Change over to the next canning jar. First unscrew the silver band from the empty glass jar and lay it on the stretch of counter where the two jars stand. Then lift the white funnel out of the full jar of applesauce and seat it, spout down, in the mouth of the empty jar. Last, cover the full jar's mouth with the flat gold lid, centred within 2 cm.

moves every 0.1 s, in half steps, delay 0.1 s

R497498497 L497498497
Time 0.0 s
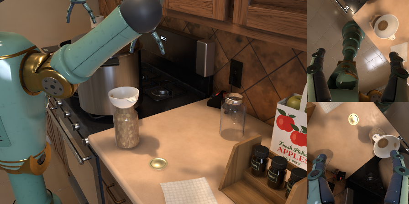C526 R493567473500600500403500525083t500451596i500549597e492527410 L436550513500600500597500475083t500550596i500451597e377520494

R497504497 L497504497e503514508
R497518497e490506502 L497518497e502538520
R496534499e485514503 L496536499e502560525
R496546499e486524504 L494548500e501572527
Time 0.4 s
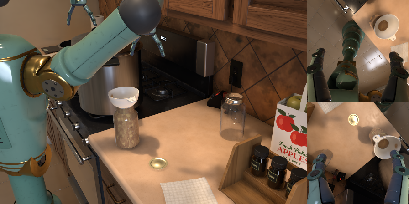C526 R493570473500600500403500525083t500450596i500549597e491528410 L436553512500600500597500475083t500550596i500451597e377523496

R496550499e489530504 L496550499e502572525
R497546497e492532503 L497546497e504566520
R497540497e492532503 L495540496e505560515
R498534496e489528504 L495536496e507558511
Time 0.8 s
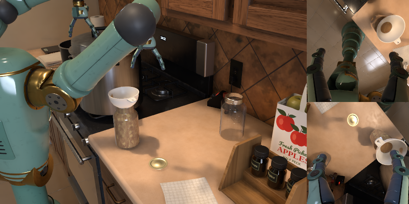C526 R492580473500600500403500525083t500450596i500549597e489534410 L436564513500600500597500475083t500550596i500451597e377538501

R497524497e486526504 L497526497e510554506
R497510497e489510504 Le512534505
hold
hold
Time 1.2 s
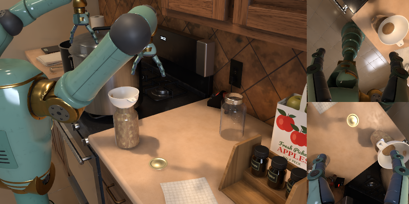C526 R493585473500600500403500525083t500450596i500549597e486539410 L436568513500600500597500475083t500550596i500451597e378548503

hold
hold
R519508508505468494500
R544516519510434488500
R563524528513420482500 L497500497
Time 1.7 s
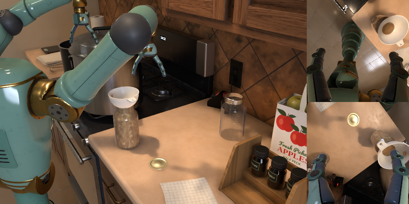C526 R494585474501600501401501516083t500450596i500549597e487540410 L436568513500600500597500475083t500550596i500451597e378548503

R573528531512420476500
R578528532511422472500
R579528534510422469500
R579528534507422467500
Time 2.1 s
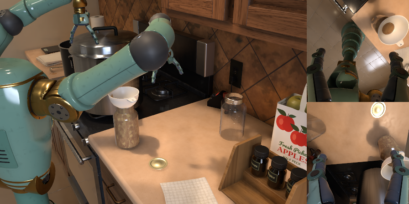C526 R510591481512598514410517460083t500450596i500549597e496550412 L436568513500600500597500475083t500550596i500451597e378548503

R579530534506424463500
R579530534504426459500
R579530534503426453500
R578530532504428443500
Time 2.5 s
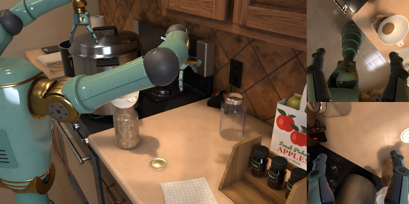C526 R528598489526592529452538421083t500450596i500549597e502560415 L436568513500600500597500475083t500550596i500451597e378548503

R578532532505432436500
R578532532504438430500
R575532530501444428500
R563526525499456433500
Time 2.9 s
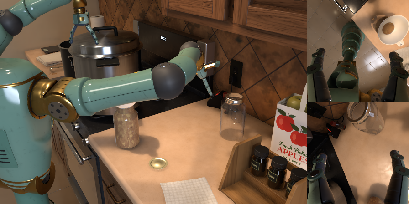C526 R546605497544575549515548414083t500450596i500549597e505570416 L436568513500600500597500475083t500550596i500451597e378548503

R548520520497466445500
R542516515498474453500e507536516
R544518514495476451500e504500527
R542516515487472441500
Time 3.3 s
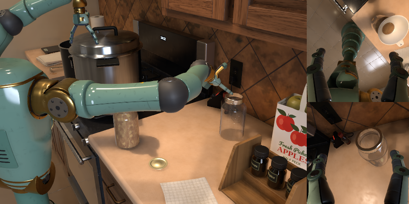C526 R559610503556554562556531423083t500450596i500549597e507579419 L436568513500600500597500475083t500550596i500451597e378548503

R534516516484472442500
R516510509490482465500
R503504500496494489500
hold
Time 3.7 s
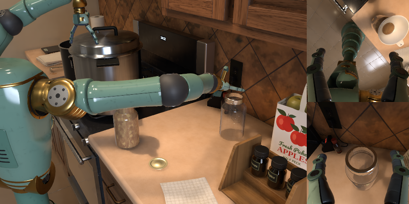C526 R567613506561538569574501433083t500450596i500549597e507579425 L436568513500600500597500475083t500550596i500451597e378548503

hold
hold
hold
R494494495
R492492494
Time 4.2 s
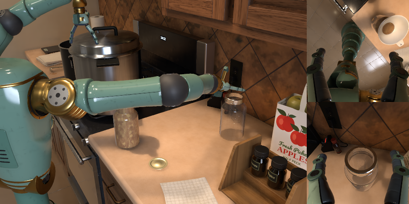C526 R567613506562538569574501433083t500450596i500549597e507579425 L436568513500600500597500475083t500550596i500451597e378548503

hold
hold
hold
Rt500498499i500502499
R495496496t500492496i500508496
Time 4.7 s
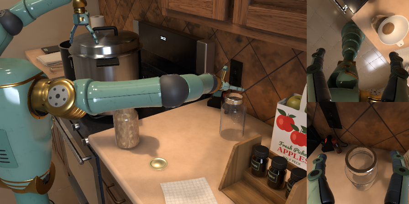C526 R566613506562538569574501433083t500450596i500549597e507579424 L436568513500600500597500475083t500550596i500451597e378548503

Rt500484490i500517490
Rt500480485i500521485
Rt500484486i500517486
Rt500491491
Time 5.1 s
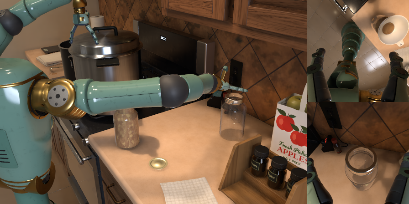C526 R566613506562538569574501433083t500433585i500566586e507579424 L436568513500600500597500475083t500550596i500451597e378548503

hold
hold
hold
R486512480500496497500t500511509i500489509
R476530464500492494500i500489509
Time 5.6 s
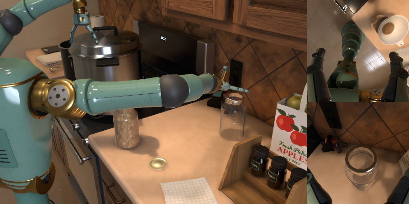C526 R566613506562538569574501433083t500428580i500572581e507579424 L436568513500600500597500475083t500550596i500451597e378548503

R467548456501486493500i500490507
R467560456501486490500i500496502
R485562471503490490500i500500499
R504558498508494494500t500500499i500508493e488562514
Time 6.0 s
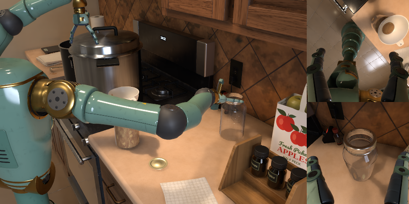C526 R561623498558535574579497439083t500440591i500559592e505597412 L436568512500600500597500475083t500550596i500451597e378548503

R520550523510496495500t500509505i500503498e492558543
R525542535511498496500t500499500i500509492e498544561
R528536537510500498500t500498499i500500499e500526571
R530532536508500499500i500499499
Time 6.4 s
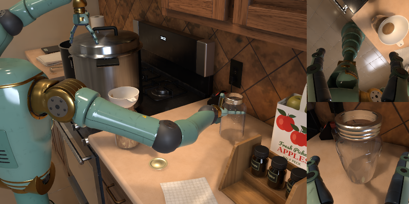C526 R565635502557528578581497442083t500443592i500562590e503609419 L436568513500600500597500475083t500550596i500451597e378548503

R525526532508502497500i500498500
R520518523
R508508512503500497500i500502498
Rt500508504
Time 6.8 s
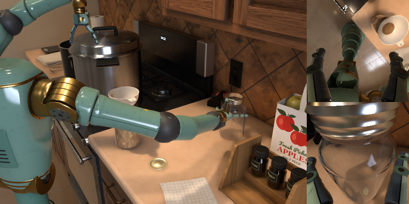C526 R571641509558523578581500441083t500439589i500559592e503610434 L436568513500600500597500475083t500550596i500451597e378548503

Rt500525509i500478508
Rt500540508i500452508
Rt500542503i500446503
Rt500535503i500455500
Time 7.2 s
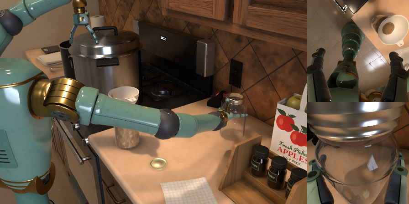C526 R572641510558522579581499441083t500450595i500550597e503609435 L436568513500600500597500475083t500550596i500451597e378548503

R493498499t500534502i500466502
R493500499t500524503i500482503
R493500499500500500500t500517503i500490502
Rt500511502i500492502
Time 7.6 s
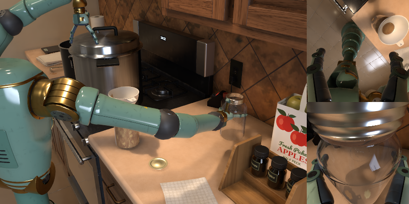C526 R572641510557522579581500441083t500453596i500551595e503610436 L436568513500600500597500475083t500550596i500451597e378548503

R495498496t500506502i500494503
Rt500504501i500496502
Rt500514502i500478506
Rt500532501i500454503
Rt500547493i500434489
Rt500547493i500435488
Rt500550488i500430484
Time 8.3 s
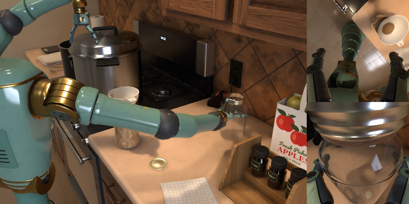C526 R572641510557522579581500441083t500454596i500551594e503610435 L436568513500600500597500475083t500550596i500451597e378548503

Rt500551486
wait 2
R495486496 L505518478500524500500e503496497
R494472495 L515538460500550500500e502492494
R488456487500496500500 L521552444500560500500e508504499
R477452475501488498500 L523562436501562498500e519520506
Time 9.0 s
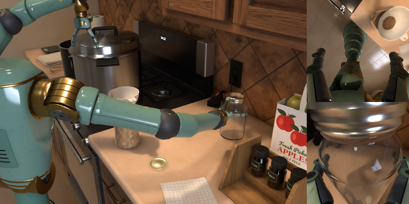C526 R572640510557523579581500441083t500454596i500551594e503609434 L438572509499600500591501458083t500550596i500451597e378547502

R461456453501476498500t500550487i500429483 L526568433500562497500e528528508
R445464438500468500500 L529568432498562499500
R438468431500464500500 L527566431500564500500
R435470431500462500500 L527568431500564500500
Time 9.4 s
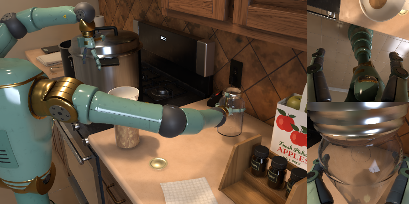C526 R565632501545523586589499454083t500454596i500551594e506597420 L445586495500600500563500422083t500550596i500451597e382552504

R432470434500462500500 L529568432500564500500
R428474436500462500500 L529566435500568500500
R420480440501464498500 L523554446498580499500
R411484445501464498500i500428482 L516542456498594499500
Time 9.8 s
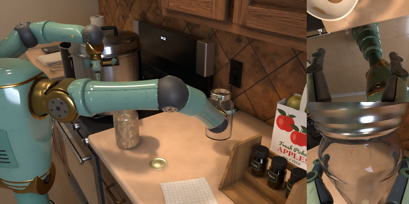C526 R552627488520523595598500480083t500455596i500551594e506575416 L452601481500600500519500402083t500550596i500451597e392559503

R404488455502464501500 L509528468500604500500
R401496462500464500500 L505518478501608498500
R397500470501464498500 L502510486500610497500
R395504476501466498500 L499506492500610500500
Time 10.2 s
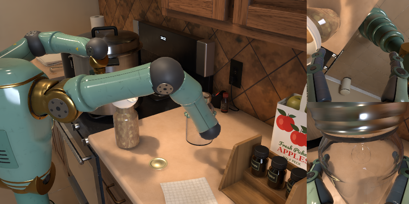C526 R532625479495523597600500505083t500455596i500551594e503564415 L455608474500600500448500415083t500550596i500451597e398567502

R393506480500468500500 L497502495500608500500
R394508483500470500500 L498500496500608500500
R394510488502470501500 L497498497500602500500
R394512491502472501500 L497500497500588500500
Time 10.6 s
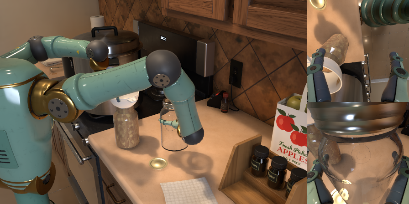C526 R510627475472523593596500528083t500454596i500551594e502560415 L455609473500600500402500478083t500550596i500451597e399571502

R394514491500474500500 L497500497500554500500
R394514491501474498500t500549488i500427481
R395514494501474498500
R395514494500474500500
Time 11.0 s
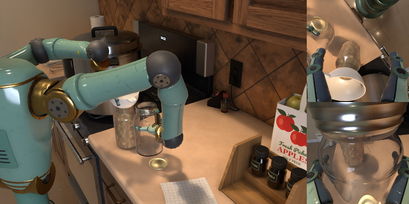C526 R487631473455522586588500547083t500454596i500551594e502561415 L455609473499600500402500520083t500550596i500451597e399572502

R395514494500474500500
R397514494500474500500
R410510494500478500500
R429508494500482500500
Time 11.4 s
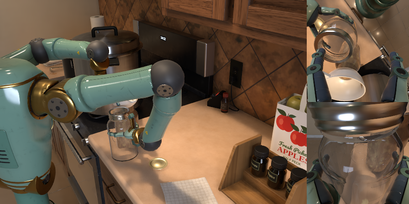C526 R465634472439522576578499563083t500454595i500551594e504568415 L455609473499600500402500520083t500550596i500451597e399572502

R459504496
R484498497500496500500
hold
hold
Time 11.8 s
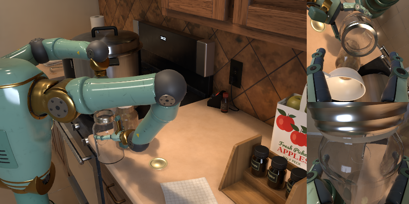C526 R455636471433522571573500569083t500455595i500551594e505573415 L455609473499600500402500520083t500550596i500451597e399572502

Rt500548489i500426480
hold
R498498499 L494498498
R500498500 L493496496
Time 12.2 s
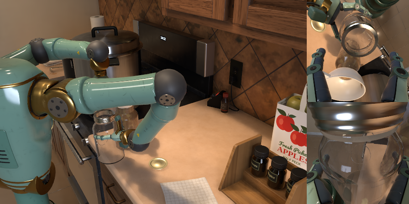C526 R456636471433522571572500569083t500455595i500551594e505572415 L455609473499600500402500520083t500550596i500451597e399572502

hold
hold
hold
Ri500426479 L496522502497500495500
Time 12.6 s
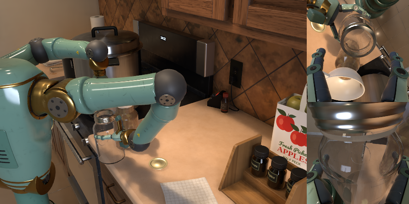C526 R456636471433522571572500569083t500454595i500551594e505573415 L455609473499600500402500520083t500550596i500451597e399572502

L496544507493500489500
L496548507494500492500
L497542503497500495500
R497498497 L497534497
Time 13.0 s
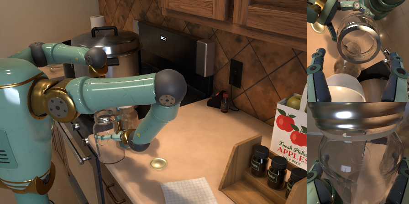C526 R456636472433522571572500569083t500454595i500551594e505573415 L455616474504600496402505520083t500550596i500451597e397577505

L497526497
L497514497
hold
Rt500547489i500425478
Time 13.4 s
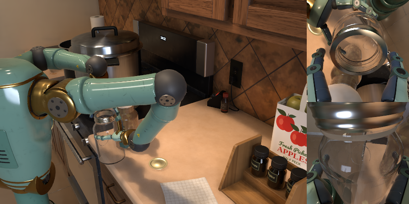C526 R456636471433522571572500569083t500454595i500551594e505573415 L455622474505600496402506520083t500550596i500451597e396580505

hold
Lt500496500i500505500
Lt500495500
Lt500495500i500505500
Lt500496500i500504500
Lt500496500i500504500
Li500504500
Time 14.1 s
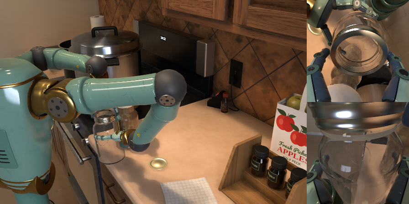C526 R456636471433522571572500569083t500455595i500551594e505573415 L455622474505600496402506520075t500543597i500457597e397580505

Lt500497500i500504500
Lt500497500i500504500
Ri500424477 Lt500501500i500501500
Lt500483501i500526499
Lt500465496i500549486
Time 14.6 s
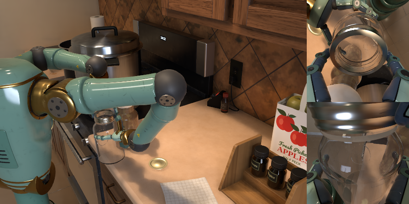C526 R456636471433522571572500569083t500454595i500551594e505573415 L455622474505600496402506520070t500542596i500460597e397580505

Lt500454488i500559471
hold
Lt500455486i500558468
hold
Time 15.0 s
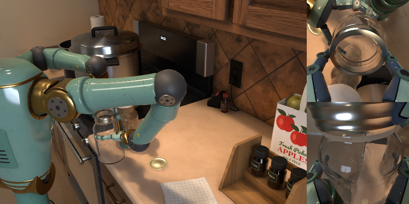C526 R456636471433522571572500569083t500455595i500551594e505573415 L455622474505600496402506520066t500539597i500462597e397580505

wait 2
L498500499499496502500
L497500500499490502500
L497498500499484502500
L498498499499480502500
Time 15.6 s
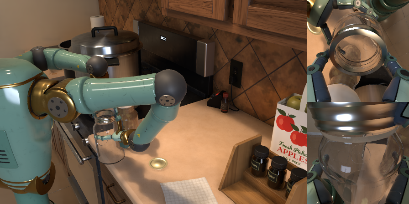C526 R456636471433522570572500569083t500455595i500551594e505573415 L455622474505600495401505515066t500539597i500462597e397580505

L498498499499480502500
L497498500500478500500
L497498500500476500500
L497498500500476500500
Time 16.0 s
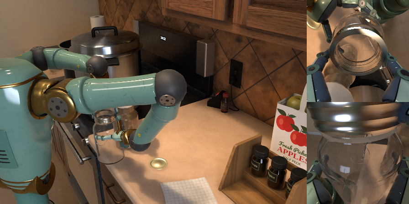C526 R456636471431522569571500570083t500454595i500551594e505573415 L455622474504600495400505503066t500539597i500462597e397580505

L498498499499474502500
L498498499499472502500
L497498500499470502500
L497498500500470500500
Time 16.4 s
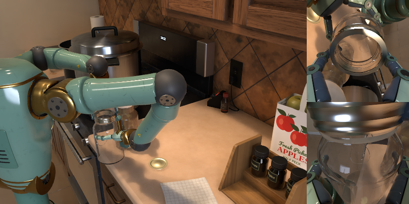C526 R456636471431522569571500570083t500454594i500551594e505573415 L455622474504600495401504487066t500539597i500462597e397580505

L497498500500478500500
hold
hold
L497498500502482501500
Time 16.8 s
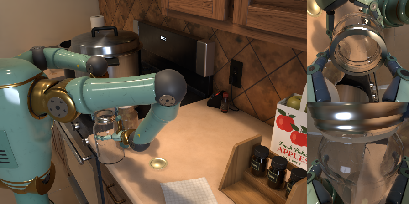C526 R456636471432522570572500570083t500455594i500551594e505573415 L455622474505600495403503476066t500539597i500462597e397580505

L499498502500466503500e503490497
L500498500500454503500
L498498499499448502500
L498498499497438503500
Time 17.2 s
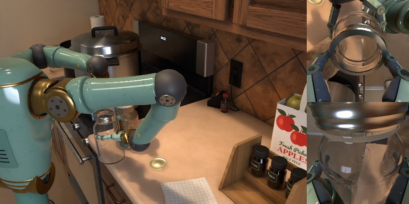C526 R456636472432522570572500569083t500455594i500552594e505573415 L455622474504600496412502453066t500539596i500462597e397578505

L497498500497430503500
L497496500497420503500
L498496499497412503500
L498498499496406505500
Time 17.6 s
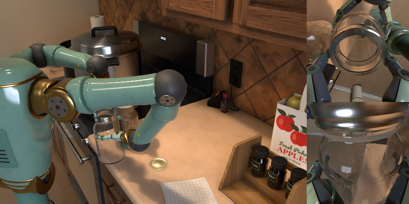C526 R456636472433522570572500569083t500455594i500552594e505573415 L455622474504600495448498415066t500539596i500462597e397577505

L497498500496402505500
L497498500496400505500
L497498500496398505500
L497496500496398505500
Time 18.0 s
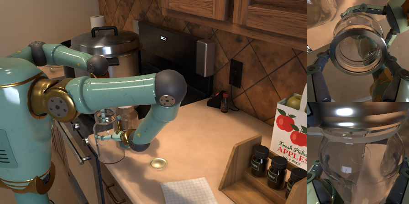C526 R456636472433522571572500569083t500455595i500552594e505573415 L455621474504600495515494401066t500539596i500462597e397575505

L497496500497398503500
L498498499497398503500
L498498499496400505500
L497498500495400506500e502482494
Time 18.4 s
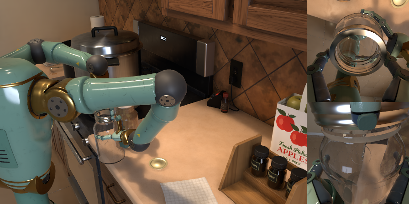C526 R456636472433522571572500569083t500456595i500552593e505573415 L455621474505600495578493438066t500539596i500462597e396573504

L497498500496398505500
L497496500496398505500
L496496499496400505500
L496496499495400506500
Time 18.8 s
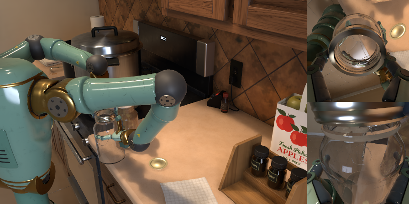C526 R456636472433522570572500569083t500456594i500552593e505573415 L455621474505600495600495506065t500538596i500461597e396570504

L496496499495398506500
L498498499496400505500
L498498499496400505500
L497496497495400506500
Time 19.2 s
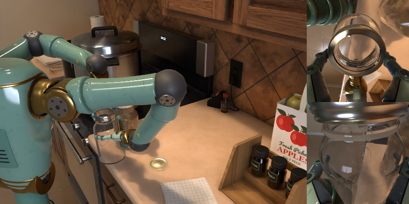C526 R456636471433522570572500569083t500456594i500552593e505573415 L455621474505600495570500571065t500537596i500461597e396566503

L496496499495400506500t500458487i500560467
L496496499496400505500
Ri500423476 L497496497496402505500
L497498497496412505500
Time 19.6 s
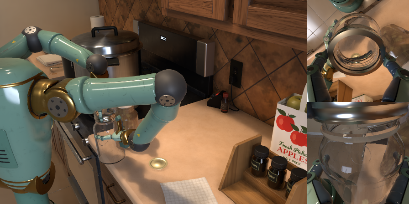C526 R456636471433522571572500569083t500456594i500552593e505573415 L455621474505600495504504600065t500537596i500461597e396562501

Rt500545490i500423478 L498496499497428503500
L497492500499456502500
L496484499
Ri500423476 L494470500
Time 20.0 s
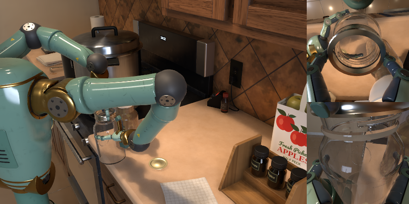C526 R456636471433522571572500569083t500455594i500552594e505573415 L455620474505600496462506592065t500537596i500461597e397558499

L494458500
Ri500423478 L496468499
hold
Ri500423476
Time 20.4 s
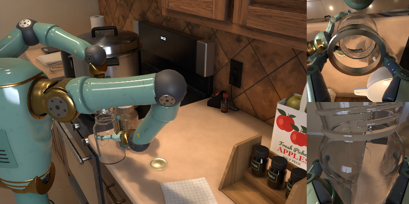C526 R456636471433522571572500569083t500455594i500552593e505573415 L455613475505600496462506592065t500537596i500461597e395555498

hold
R503496497500502500500
R525496498500508500500i500424478
R554494499501516498500 L494502500
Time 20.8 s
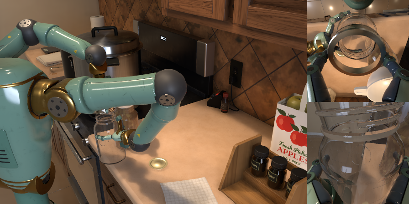C526 R457636471434522571573500568083t500455594i500552594e505572415 L455613475505600496462506592065t500537596i500461597e395555498

R579492499503524500500 L481518516500510497500
R598492499503530500500i500423476 L464538535501520496500
R602492500503532500500 L450556552501528496500
R602490500501532498500i500424478 L444568563502532494500
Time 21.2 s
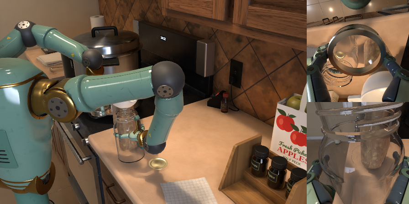C526 R476635472448521583585499553083t500455594i500552593e504567415 L450619480506600496471506596065t500537596i500461597e391557502

R603490499500532500500 L446574567502536494500
R604492502502534501500 L450576568502538494500
R604492507503534500500i500423476 L464578569504540493500
R603492512503534500500 L481582571504542493500
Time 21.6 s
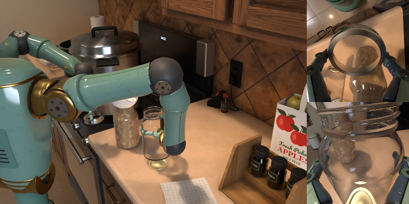C526 R499634473469520593595499532083t500455594i500552594e503565414 L440635494509599495498506600065t500537596i500461597e380567511

R601494518503534500500i500424478 L504582569505544494500
R598496523503536500500 L524580565505542494500
R599496529501536498500 L528572550505534494500
R598496536501534498500i500423476 L523562535504524495500
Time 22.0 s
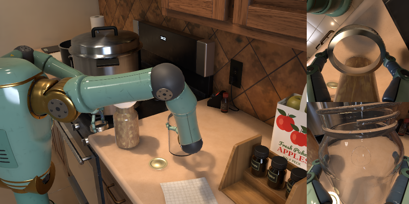C526 R521633478494519598600499507083t500455594i500551594e504568413 L442653509512599494528502596065t500537596i500461597e379581514

R591496544503534500500 L511550518503514497500
R588498551503536500500i500424478 L502540504
R585500557501536498500 L497530500
R581500562500536500500 L497522497
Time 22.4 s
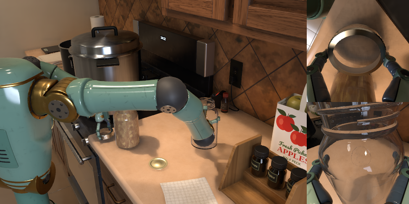C526 R542633488518517597598499481083t500455594i500551594e506577414 L445664513513599494537500593065t500537596i500461597e382591513

R579502565502534501500i500424476 L497512497
R579502568503534500500
R580502566501536498500i500424478
R574504561500534500500
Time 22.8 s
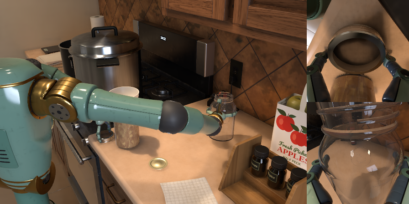C526 R561635502542516589591500458083t500455594i500551594e506595419 L445666513513599495537500593065t500537596i500461597e383593512

R549514544500524500500
R522522527501512498500i500424476
R502522510
R496518502500502500500i500424478
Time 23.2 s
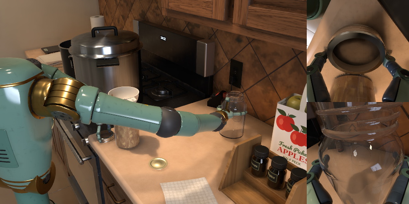C526 R571639510554516582583500445083t500455594i500551594e504607434 L445666513513599495537500593065t500537596i500460596e383593512

R494510498
Ri500423477
hold
hold
Rt500525500i500447499 Lt500477498i500540493
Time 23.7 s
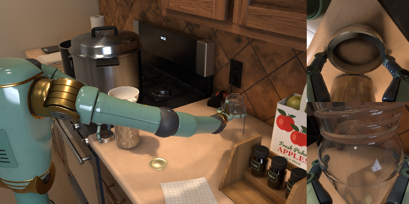C526 R571641510555516582583500444083t500455594i500552593e503609437 L445666513513599495537500593065t500537596i500460596e383593512

Rt500499500i500481505 Lt500501500i500503501
Rt500498500i500502500 Lt500502500i500498500
R493498499t500498501i500506499 Lt500503500i500496500
Rt500494500i500511495 Lt500508500i500491500
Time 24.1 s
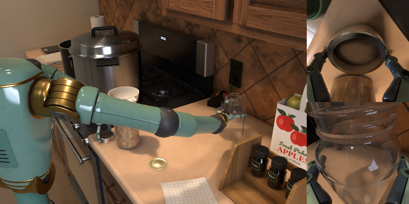C526 R571641510555516582583500444083t500450593i500552594e503609437 L445666513513599495537500593071t500540596i500458596e383593512

Rt500485493i500515490 Lt500513499i500491500
Rt500488494i500508494 Lt500509500i500495500
Rt500494496i500502498 Lt500503500
Ri500497502
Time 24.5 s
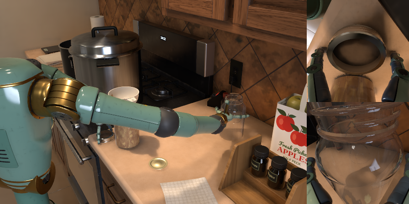C526 R571641511555516582583500444083t500437588i500564587e503609437 L445666513513599494537500593083t500551596i500449596e383593512

Rt500501501 Li500501500
Rt500501501
hold
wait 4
R491494495
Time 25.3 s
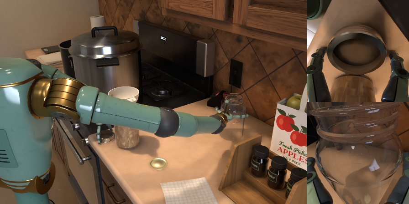C526 R571641510555516582583500444083t500438589i500561589e503609437 L445666513513599494537500593083t500550596i500451597e383593512

hold
hold
hold
R489478491 L498478499
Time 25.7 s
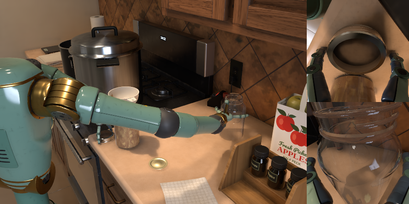C526 R571641510555516582583500444083t500438589i500561589e503609436 L445666513513599494537500593083t500550596i500451597e383593512

R484456481 L494454498
R484436473 L478438492500498500500
R481428476 L462434486500496503500e471442512
R482430484497498500500e494506458 L453444484500494503500
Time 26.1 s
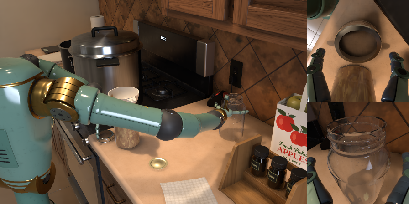C526 R570634507555516582583500444083t500438589i500561589e504606428 L443658512513599495536500593083t500550596i500451597e380588514

R488438487495498503500e491522474 L452456483500494503500
R490440487493500505500e493518484 L452460483499494502500
R495440485495502503500e499498489 L452460483500496503500
R495446488495502503500e505486494 L453464481500496503500
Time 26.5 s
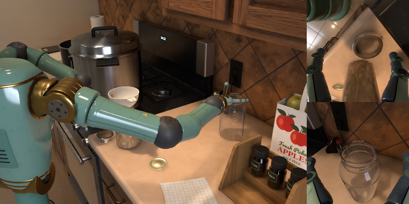C526 R567621505554520582584500445083t500438589i500561589e503608421 L434648509512599495532501595083t500550596i500451597e372577515

R497462492496500502500 L469476487
L487490494
hold
hold
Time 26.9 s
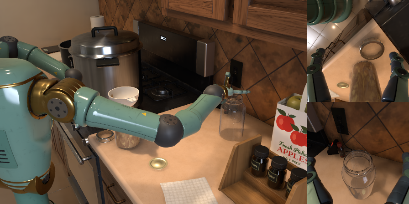C526 R567614503554524581583500445083t500438589i500561589e504605419 L427643507511599495530501595083t500550596i500451597e366572516

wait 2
Rt500501501
Rt500503502i500497502
Rt500507505i500493505
Rt500510506i500490506
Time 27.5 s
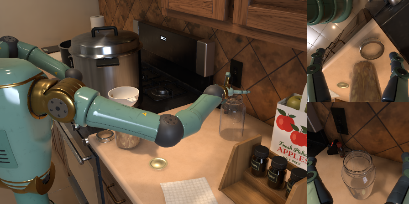C526 R568614503554523581583500445083t500440590i500560590e504605419 L428643507511599495530501595083t500550596i500451597e366572516

Rt500509506i500490506
Rt500506503
hold
hold
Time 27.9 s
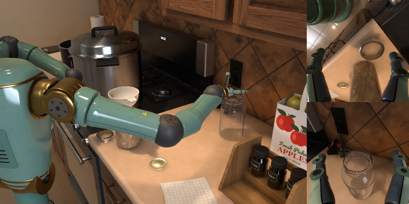C526 R568614503554523581583500445083t500450596i500550596e504605419 L428643507511599495530501595083t500550596i500451597e366572516

hold
R463492500495486509500t500507500i500489500
R426490503490470518500t500512500i500488500e502472470
R394488507486458525500t500512500i500489500e496494473
R377486508485450530500t500509499i500490499e493510481
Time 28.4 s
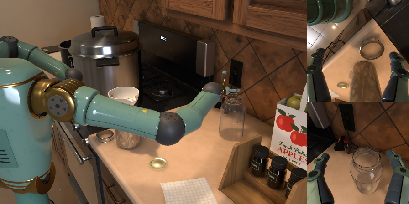C526 R561613504544530585588503453073t500457597i500541597e504602416 L428643507511599495530501595083t500550596i500451597e366572516

R370484507484446531500t500507500i500489500e495510490
R369484506485446530500t500505500i500489500e498502496
R369484506489450522500t500505500i500488500
R368484503492454512500t500505500i500490500
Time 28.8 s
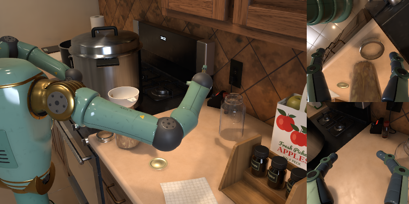C526 R534611506502545589597520488051t500467596i500529597e503603412 L428643507511599495530501595083t500550596i500451597e366572516

R370486502495458506500t500507500i500495500
R369486499497460503500t500508500i500497500
R369486499499462502500t500508500
R372486499499462502500t500504499i500490497
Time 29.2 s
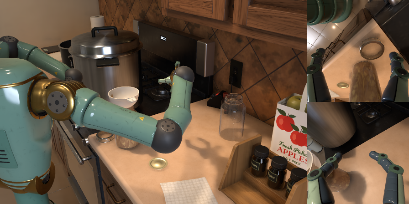C526 R506608507471548583595526517035t500475596i500521597e503605412 L428643507511599495530501595083t500550596i500451597e366572516

R388486499499466502500t500514495i500476490e511472512
R410488497499474502500t500501500i500501500e511468512
R449494496499486502500t500499501e508476506
Re503492503
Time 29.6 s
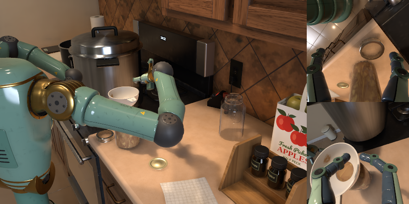C526 R482606507452548573588527539009t500486594i500506592e504601414 L428643507511599495530501595083t500550596i500451597e366572516

R497498497
hold
R497500497
R498516499501500498500
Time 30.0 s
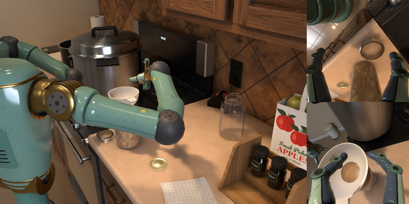C526 R480606506450548572587528541028t500480596i500519597e505600414 L428643507511599495530501595083t500550596i500451597e366572516

R501532498
R501538498
R500536497
R497532497
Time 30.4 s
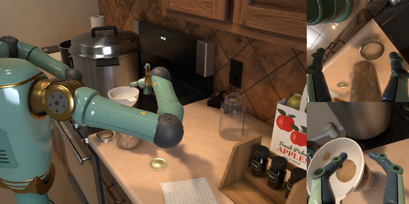C526 R481611507451548572587527541028t500480596i500519597e504602413 L428643507511599495530501595083t500550596i500451597e366572516

R497524497
R497514497
hold
hold
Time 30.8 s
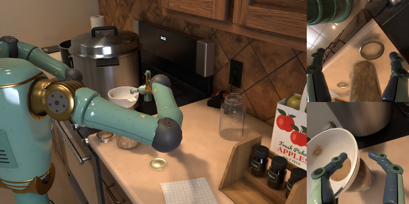C526 R481617507451548572587528541028t500480596i500519597e503605413 L428643507511599495530501595083t500550596i500451597e366572516

hold
hold
hold
R500498497
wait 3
Rt500505500i500495500
hold
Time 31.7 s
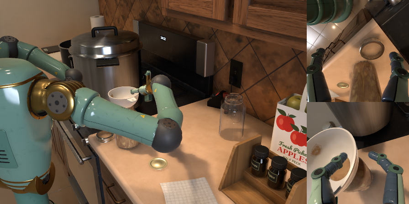C526 R481617507451548572587527541028t500480596i500519597e503605413 L428643507511599495530501595083t500550596i500451597e366572516

Rt500505500
Rt500505500i500495500
Rt500505500i500495500
Rt500505500i500495500
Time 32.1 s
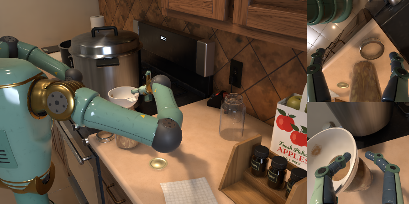C526 R481617507451548572587527541017t500486596i500514597e503605413 L428643507511599495530501595083t500550596i500451597e366572516

Rt500505500i500495500
Rt500505500i500495500
Rt500505500i500495500
Rt500505500i500495500
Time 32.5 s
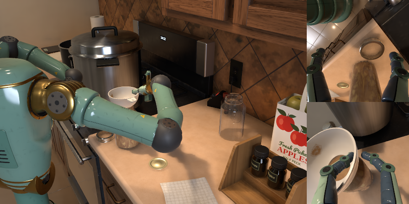C526 R481617507451548572587527541006t500492596i500509597e503605413 L428643507511599495530501595083t500550596i500451597e366572516

Rt500505500i500495500
Rt500501499i500497499
Rt500514491i500478486
Rt500526478i500466465
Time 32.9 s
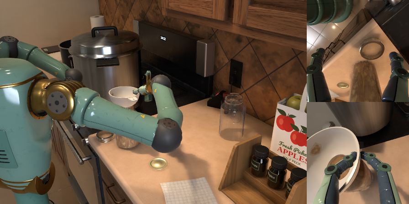C526 R481617507451548572587527541000t500495597i500506598e503605413 L428643507511599495530501595083t500550596i500451597e366572516

Rt500531468i500464450
Ri500465451
Rt500529470i500465452
Rt500528472
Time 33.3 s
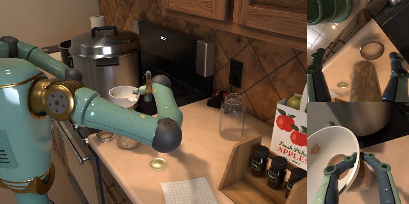C526 R481617507451548572587527541000t500498595i500504596e503605413 L428643507511599495530501595083t500550596i500451597e366572516

Ri500464452
hold
hold
R497484497
R497470497
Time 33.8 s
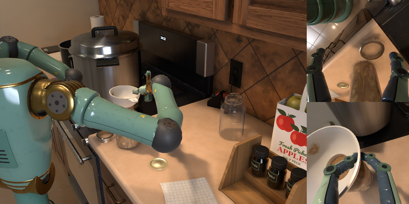C526 R481617507451548572587528541000t500498594i500504596e503605413 L428643507511599495530501595083t500550596i500451597e366572516

R497458497
R500450497
R514450496500506500500
R537456497500512497500
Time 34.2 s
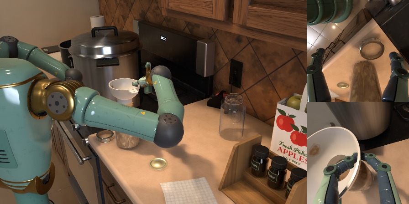C526 R482608507451548573587527541000t500498594i500504596e504602414 L428643507511599495530501595083t500550596i500451597e366572516

R568474498498520496500
R593490498495528496500
R605498497495532496500
R608498497497534495500
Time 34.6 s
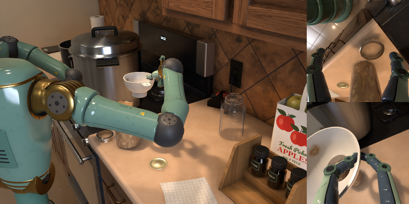C526 R498604507465551579593526525000t500498594i500504596e504601413 L428643507511599495530501595083t500550596i500451597e366572516

R608498497497534495500
R605498497497534495500e507468504
R605496495495536496500
R600494494495536496500
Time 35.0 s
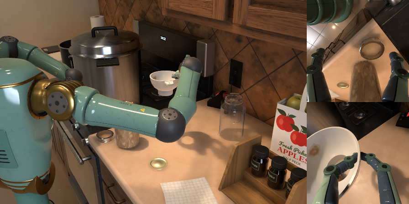C526 R522604507487554583597523500000t500498594i500504596e505598414 L428643507511599495530501595083t500550596i500451597e366572516

R582494494497538495500t500527474i500464451
R561494494495538493500
R549494495495538493500
R548494493497538495500
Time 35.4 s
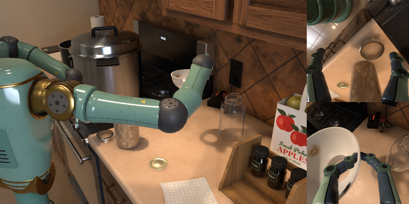C526 R540603506512557582594519473000t500498594i500504596e506592415 L428643507511599495530501595083t500550596i500451597e366572516

R546494492497538495500
R543494492495538496500
R543492492495540496500
R543492492495540493500
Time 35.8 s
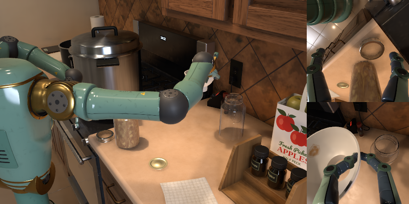C526 R551603505536558573583515447000t500498594i500504596e507587417 L428643507511599495530501595083t500550596i500451597e366572516

R542492491495538493500
R542492491497538495500
R542492491497538495500
R542492491495538496500
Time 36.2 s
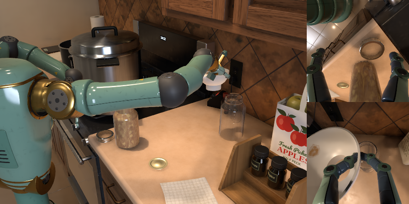C526 R562602504557558558566509425000t500498594i500504596e507577422 L428643507511599495530501595083t500550596i500451597e366572516

R543492490495538496500
R542492491495538496500i500465450
R536492494497534495500
R528492495497526495500
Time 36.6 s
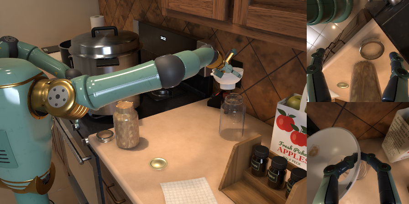C526 R572601502572558537543505410000t500498594i500504596e506569432 L428643507511599495530501595083t500550596i500451597e366572516

R512494495498516499500
R501496496500506500500
hold
hold
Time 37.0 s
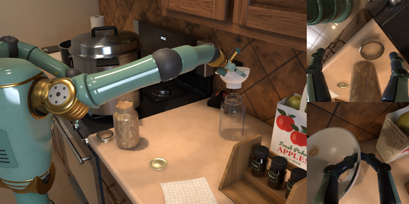C526 R575600502576557530534503406000t500498594i500504596e504567438 L428643507511599495530501595083t500550596i500451597e366572516

hold
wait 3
R494498495
hold
hold
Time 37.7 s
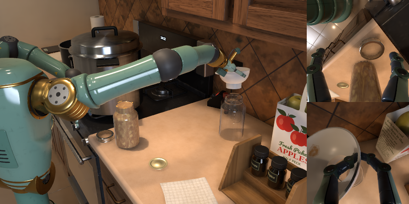C526 R575600502576557530534503406000t500498594i500504596e504567438 L428643507511599495530501595083t500550596i500451597e366572516

R496496499
R496502499498500496500
R494514500495498493500
R496524502493498489500
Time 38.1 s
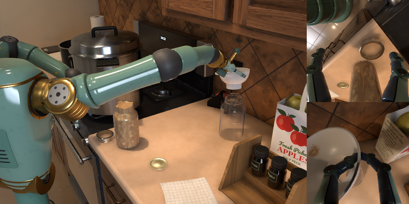C526 R575601502577556529534502406000t500498594i500504596e504567438 L428643507511599495530501595083t500550596i500451597e366572516

R499528502493500489500
R497524500495500490500
R497518497t500527475i500465449
R494514498
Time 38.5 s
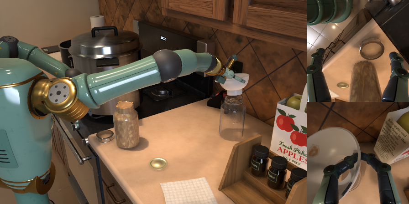C526 R575607503581552527535495406000t500498594i500504596e504568440 L428643507511599495530501595083t500550596i500451597e366572516

R494512500
R494508500502500501500
R495506496507500504500
R497508492515500505500
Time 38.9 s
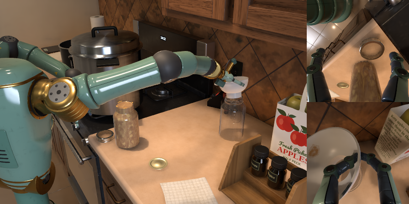C526 R575610503581552528535496406000t500498594i500504596e505569441 L428643507511599495530501595083t500550596i500451597e366572516

R500510487520500507500
R500516484521500510500
R500520484522500508500
R500520487520500507500
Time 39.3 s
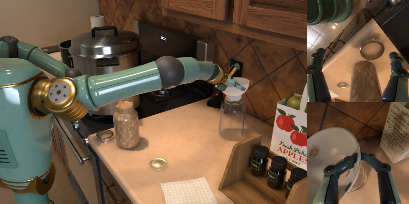C526 R576613501578552535535511407000t500498594i500504596e506572437 L428643507511599495530501595083t500550596i500451597e366572516

R499518489513500506500
R497512492507500504500
hold
R497498497
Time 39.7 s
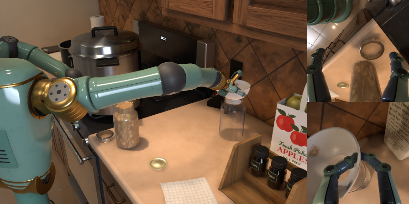C526 R576617500576552540534521408000t500498594i500504596e507575434 L428643507511599495530501595083t500550596i500451597e366572516

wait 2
Rt500523482i500465457
Rt500512494i500474480
Rt500487506i500501502
Rt500461504i500536504
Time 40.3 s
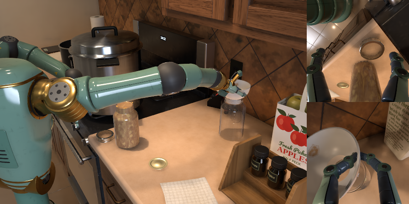C526 R576617500576552540534521408000t500496596i500504596e507575434 L428643507511599495530501595083t500550596i500451597e366572516

Rt500461502i500543501
Rt500470498i500539499
Rt500483495i500522495
Rt500490497
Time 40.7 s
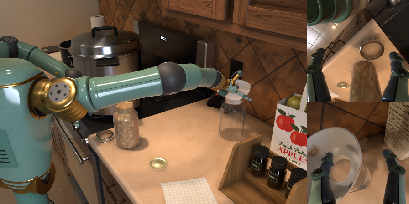C526 R576617500576552540534521408075t500457599i500543599e507575434 L428643507511599495530501595083t500550596i500451597e366572516

hold
R495484496
R495460496i500501500e499496492
R474452494499500504500t500501500
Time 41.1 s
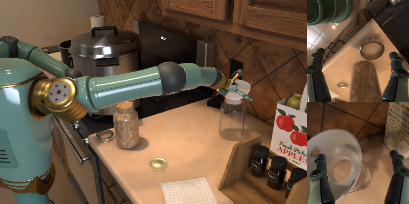C526 R576615500576552540534521408083t500449596i500549597e507574434 L428643507511599495530501595083t500550596i500451597e366572516

R434466491500500513500
R398486490499498520500
R379506488498498524500
R375526483496498526500
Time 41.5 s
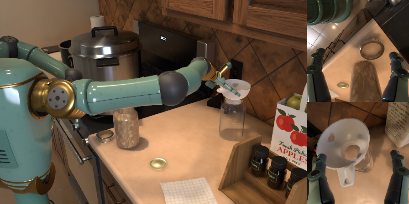C526 R561610498569560540532524408083t500450596i500550597e507577424 L428643506511599495530501595083t500550596i500451597e366572516

R380540474495498525500
R390548466488488524500e489578464
R402550461475470523500e486558467
R411556456464458524500e485546471
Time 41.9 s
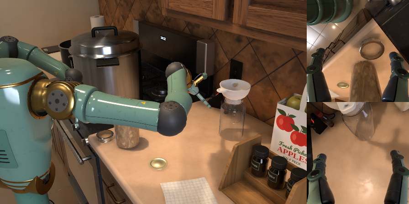C526 R537619493555574539534523409083t500450596i500549597e506594415 L428643507511599495530501595083t500550596i500451597e366572516

R415562451459452526500e485538474
R415566449459450526500
R415572443459450526500
R413574442461452524500
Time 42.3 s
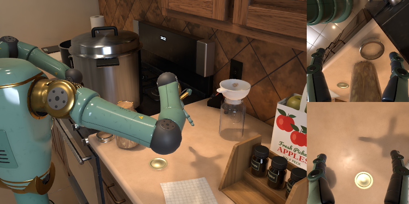C526 R519633482527592529562506422083t500450596i500549597e502603408 L428643507510599495530501595083t500550596i500451597e366572516

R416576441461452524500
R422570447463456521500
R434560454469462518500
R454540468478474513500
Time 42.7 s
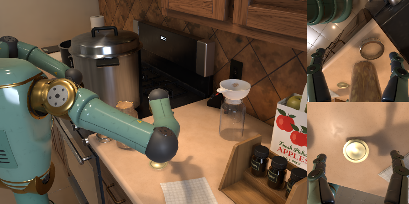C526 R501649470505600507584500446083t500450596i500549597e500606404 L428643507511599495530501595083t500550596i500451597e366572516

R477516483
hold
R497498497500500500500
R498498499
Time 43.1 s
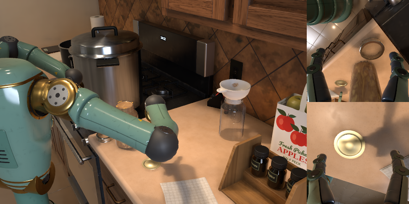C526 R497653467500600500588500453083t500450596i500549597e500605404 L428643507511599495530501595083t500550596i500451597e366572516

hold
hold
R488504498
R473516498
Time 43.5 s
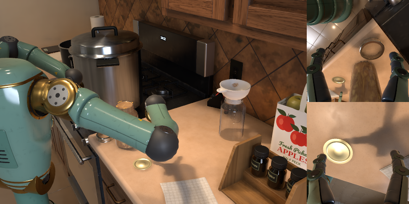C526 R497653467500600500588500453083t500450596i500549597e500605404 L428643507511599495530501595083t500550596i500451597e366572516

R457528498
R446536499
R447536497e510492522
R460532497e509496521
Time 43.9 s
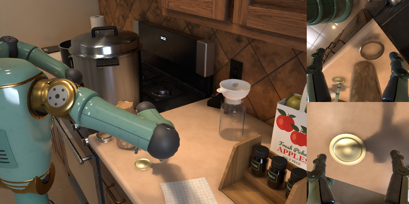C526 R488660467500600500588500453083t500450596i500549597e501605406 L428643507511599495530501595083t500550596i500451597e366572516

R476528498e504504514
R488524498
R495518496
R497514497
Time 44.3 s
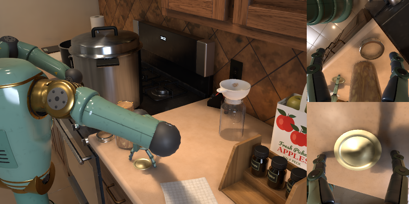C526 R484666467500600500588500453083t500450596i500549597e502605409 L428643507511599495530501595083t500550596i500451597e366572516

R497510497
R500508497
Rt500501500i500497501
hold
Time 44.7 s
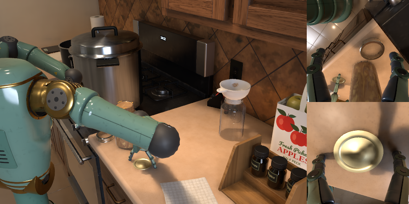C526 R484667467500600501588500453083t500449596i500551596e502606409 L427643506511599495530501595083t500550596i500451597e367572516

Rt500502501
Ri500496502
R500506497
Rt500503501i500495502
Ri500495502
hold
Rt500503502i500494503
Rt500504502i500493503
Rt500511500i500485498
Rt500513497i500486497
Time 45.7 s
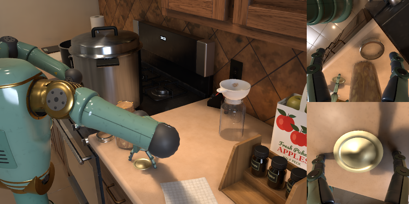C526 R484667467500600500588500453083t500449596i500551596e502606409 L427643507511599495530501595083t500550596i500451597e367573516

Rt500514496i500485496
R498504496t500515494i500486495
Rt500512495
Rt500509495i500492496
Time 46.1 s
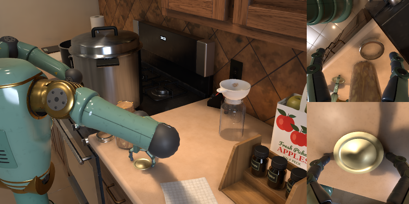C526 R484667467500600500588500453068t500460591i500539591e501606409 L428643507511599495530501595083t500550596i500451597e367573516

Rt500505500i500496501
Rt500505502i500491501
Ri500491502
Rt500506500i500490499
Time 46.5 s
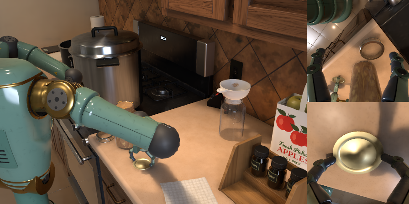C526 R484667467500600500588500453057t500466589i500534590e501606409 L428643507511599495530501595083t500550596i500451597e366572516

Ri500490499
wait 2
R498498496
R498492496
R500482497
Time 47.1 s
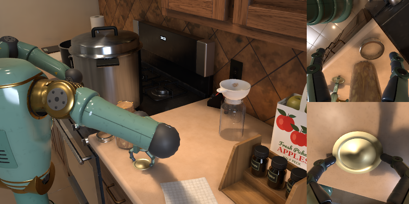C526 R484667467500600500588500453056t500466589i500534590e501606409 L428643507511599495530501595083t500550596i500451597e367572516

R498474499
R497468497
R497464497
R497470497
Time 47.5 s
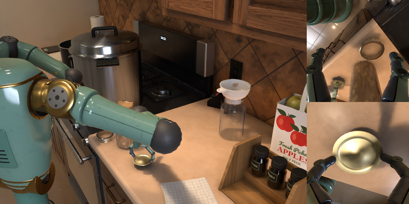C526 R484662467500600500588500453056t500466589i500534590e502603409 L428643507511599495530501595083t500550596i500451597e366572516

hold
hold
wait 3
R501498498
hold
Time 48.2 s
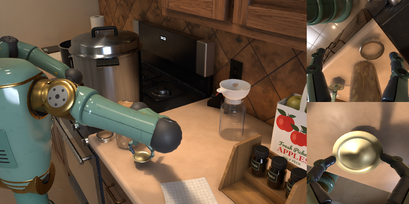C526 R484659467500600500588500453056t500466589i500534590e503602408 L428643507511599495530501595083t500550596i500451597e366572516

hold
R497494500500498500500
R495472506500490500500
R494446513500480500500
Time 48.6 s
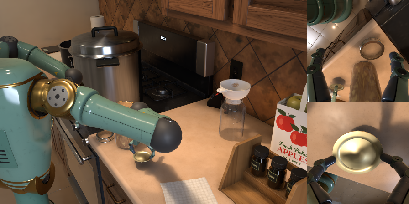C526 R484659467500600500589500454056t500466589i500534590e503601409 L428643507511599495530501595083t500550596i500451597e366572516

R493422523500470500500
R492408528500462500500
R491404529500460500500
R491406529500462500500
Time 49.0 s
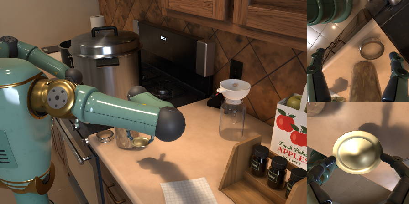C526 R483644472500600500596500473056t500466589i500533590e505595413 L428643507511599495530501595083t500550596i500451597e366572516

R490412531500462500500
R486420532500462500500
R482428540500464500500
R475436547500468500500
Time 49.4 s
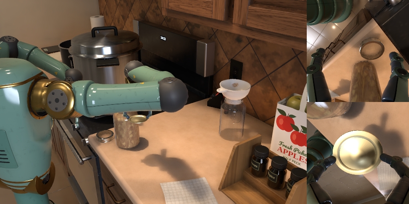C526 R482626479500600500600500501056t500466589i500533590e507577422 L428643507511599495530501595083t500550596i500451597e366572516

R463452565500474500500e472410582
R451468579500480500500e462422599
R448484579500484500500e461444598
R454494563500488500500
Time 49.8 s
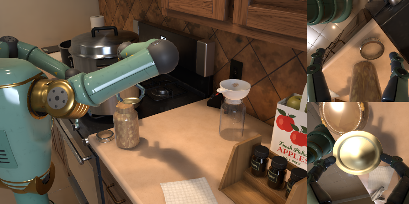C526 R475615493500600500598500521056t500466589i500533590e501558438 L428643507511599495530501595083t500550596i500451597e366572516

R474498533
R491498508
hold
hold
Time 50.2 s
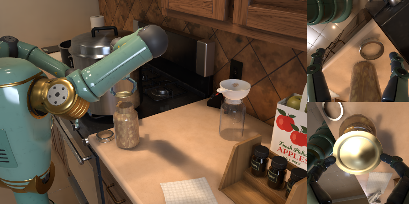C526 R469615502500600499596500526056t500466589i500533590e497553448 L428643507511599495530501595083t500550596i500451597e367572516

R497512500
R497526500
R497534500
R498534499503498500500
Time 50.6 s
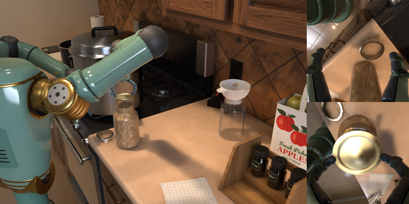C526 R469618502500600499597500526056t500466589i500533590e497554449 L428643507511599495530501595083t500550596i500451597e367572516

R498526499
R497516497500500500500
R497510497
R498506499
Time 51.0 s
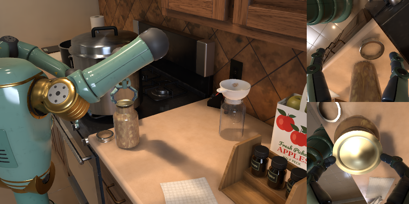C526 R469624502500600500596500527056t500466589i500533590e497556451 L428643507511599495530501595083t500550596i500451597e367572516

R498504499
R497500497
hold
hold
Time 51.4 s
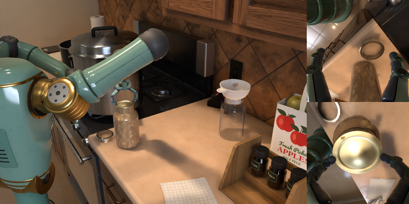C526 R469625502500600500596500527056t500466589i500533590e497556451 L428643507511599495530501595083t500550596i500451597e367572516

Rt500505499i500493500
Rt500502500i500498500
Rt500499501i500501501
Rt500497504i500503504
Rt500494506i500506506
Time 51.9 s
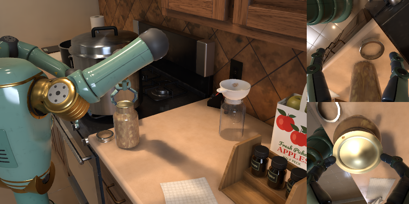C526 R469625502500600500596500527057t500466590i500534590e497556451 L428643507511599495530501595083t500550596i500451597e367572516

Rt500489506i500512506
Rt500488504i500511504
Rt500493501i500507501
Ri500501501
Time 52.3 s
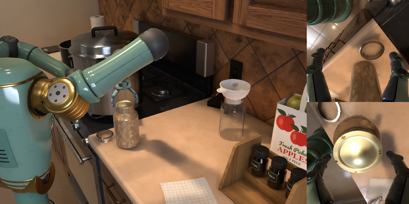C526 R469625502500600500596500527080t500455597i500546596e497556451 L428643507511599495530501595083t500550596i500451597e367572516

Ri500499500
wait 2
R497474497t500498500i500503500
R495446493
R485426474i500502500
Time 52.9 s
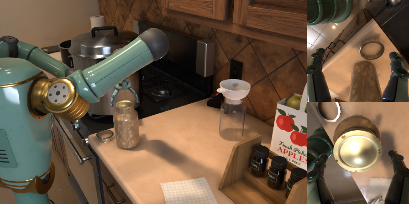C526 R469623502500600500596500527083t500452596i500547597e497556451 L428643507511599495530501595083t500550596i500451597e367572516

R478420452
R476426445
R476442451
R483466470
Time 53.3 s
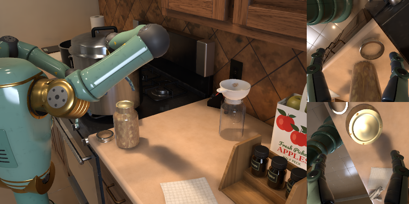C526 R465607494500600500596500527083t500450596i500549597e497551441 L428643506511599495530501595083t500550596i500451597e367572516

hold
hold
hold
hold
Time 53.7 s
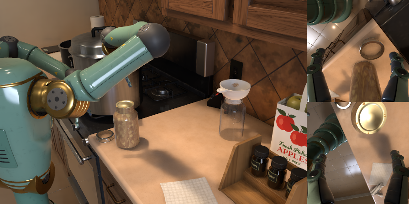C526 R464603491500600500596500527083t500450596i500549597e497550438 L428643507511599495530501595083t500550596i500451597e367572516

hold
hold
hold
hold
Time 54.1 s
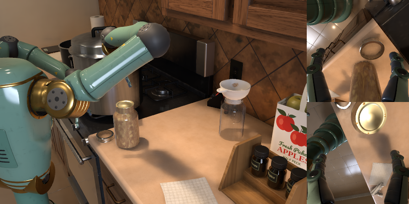C526 R464603491500600500596500527083t500450596i500549597e497550438 L428643507511599495530501595083t500550596i500451597e367572516

hold
hold
hold
hold
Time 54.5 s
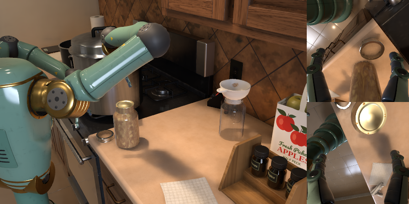C526 R464603491500600500596500527083t500450596i500549597e497550438 L428643507511599495530501595083t500550596i500451597e367572516

done
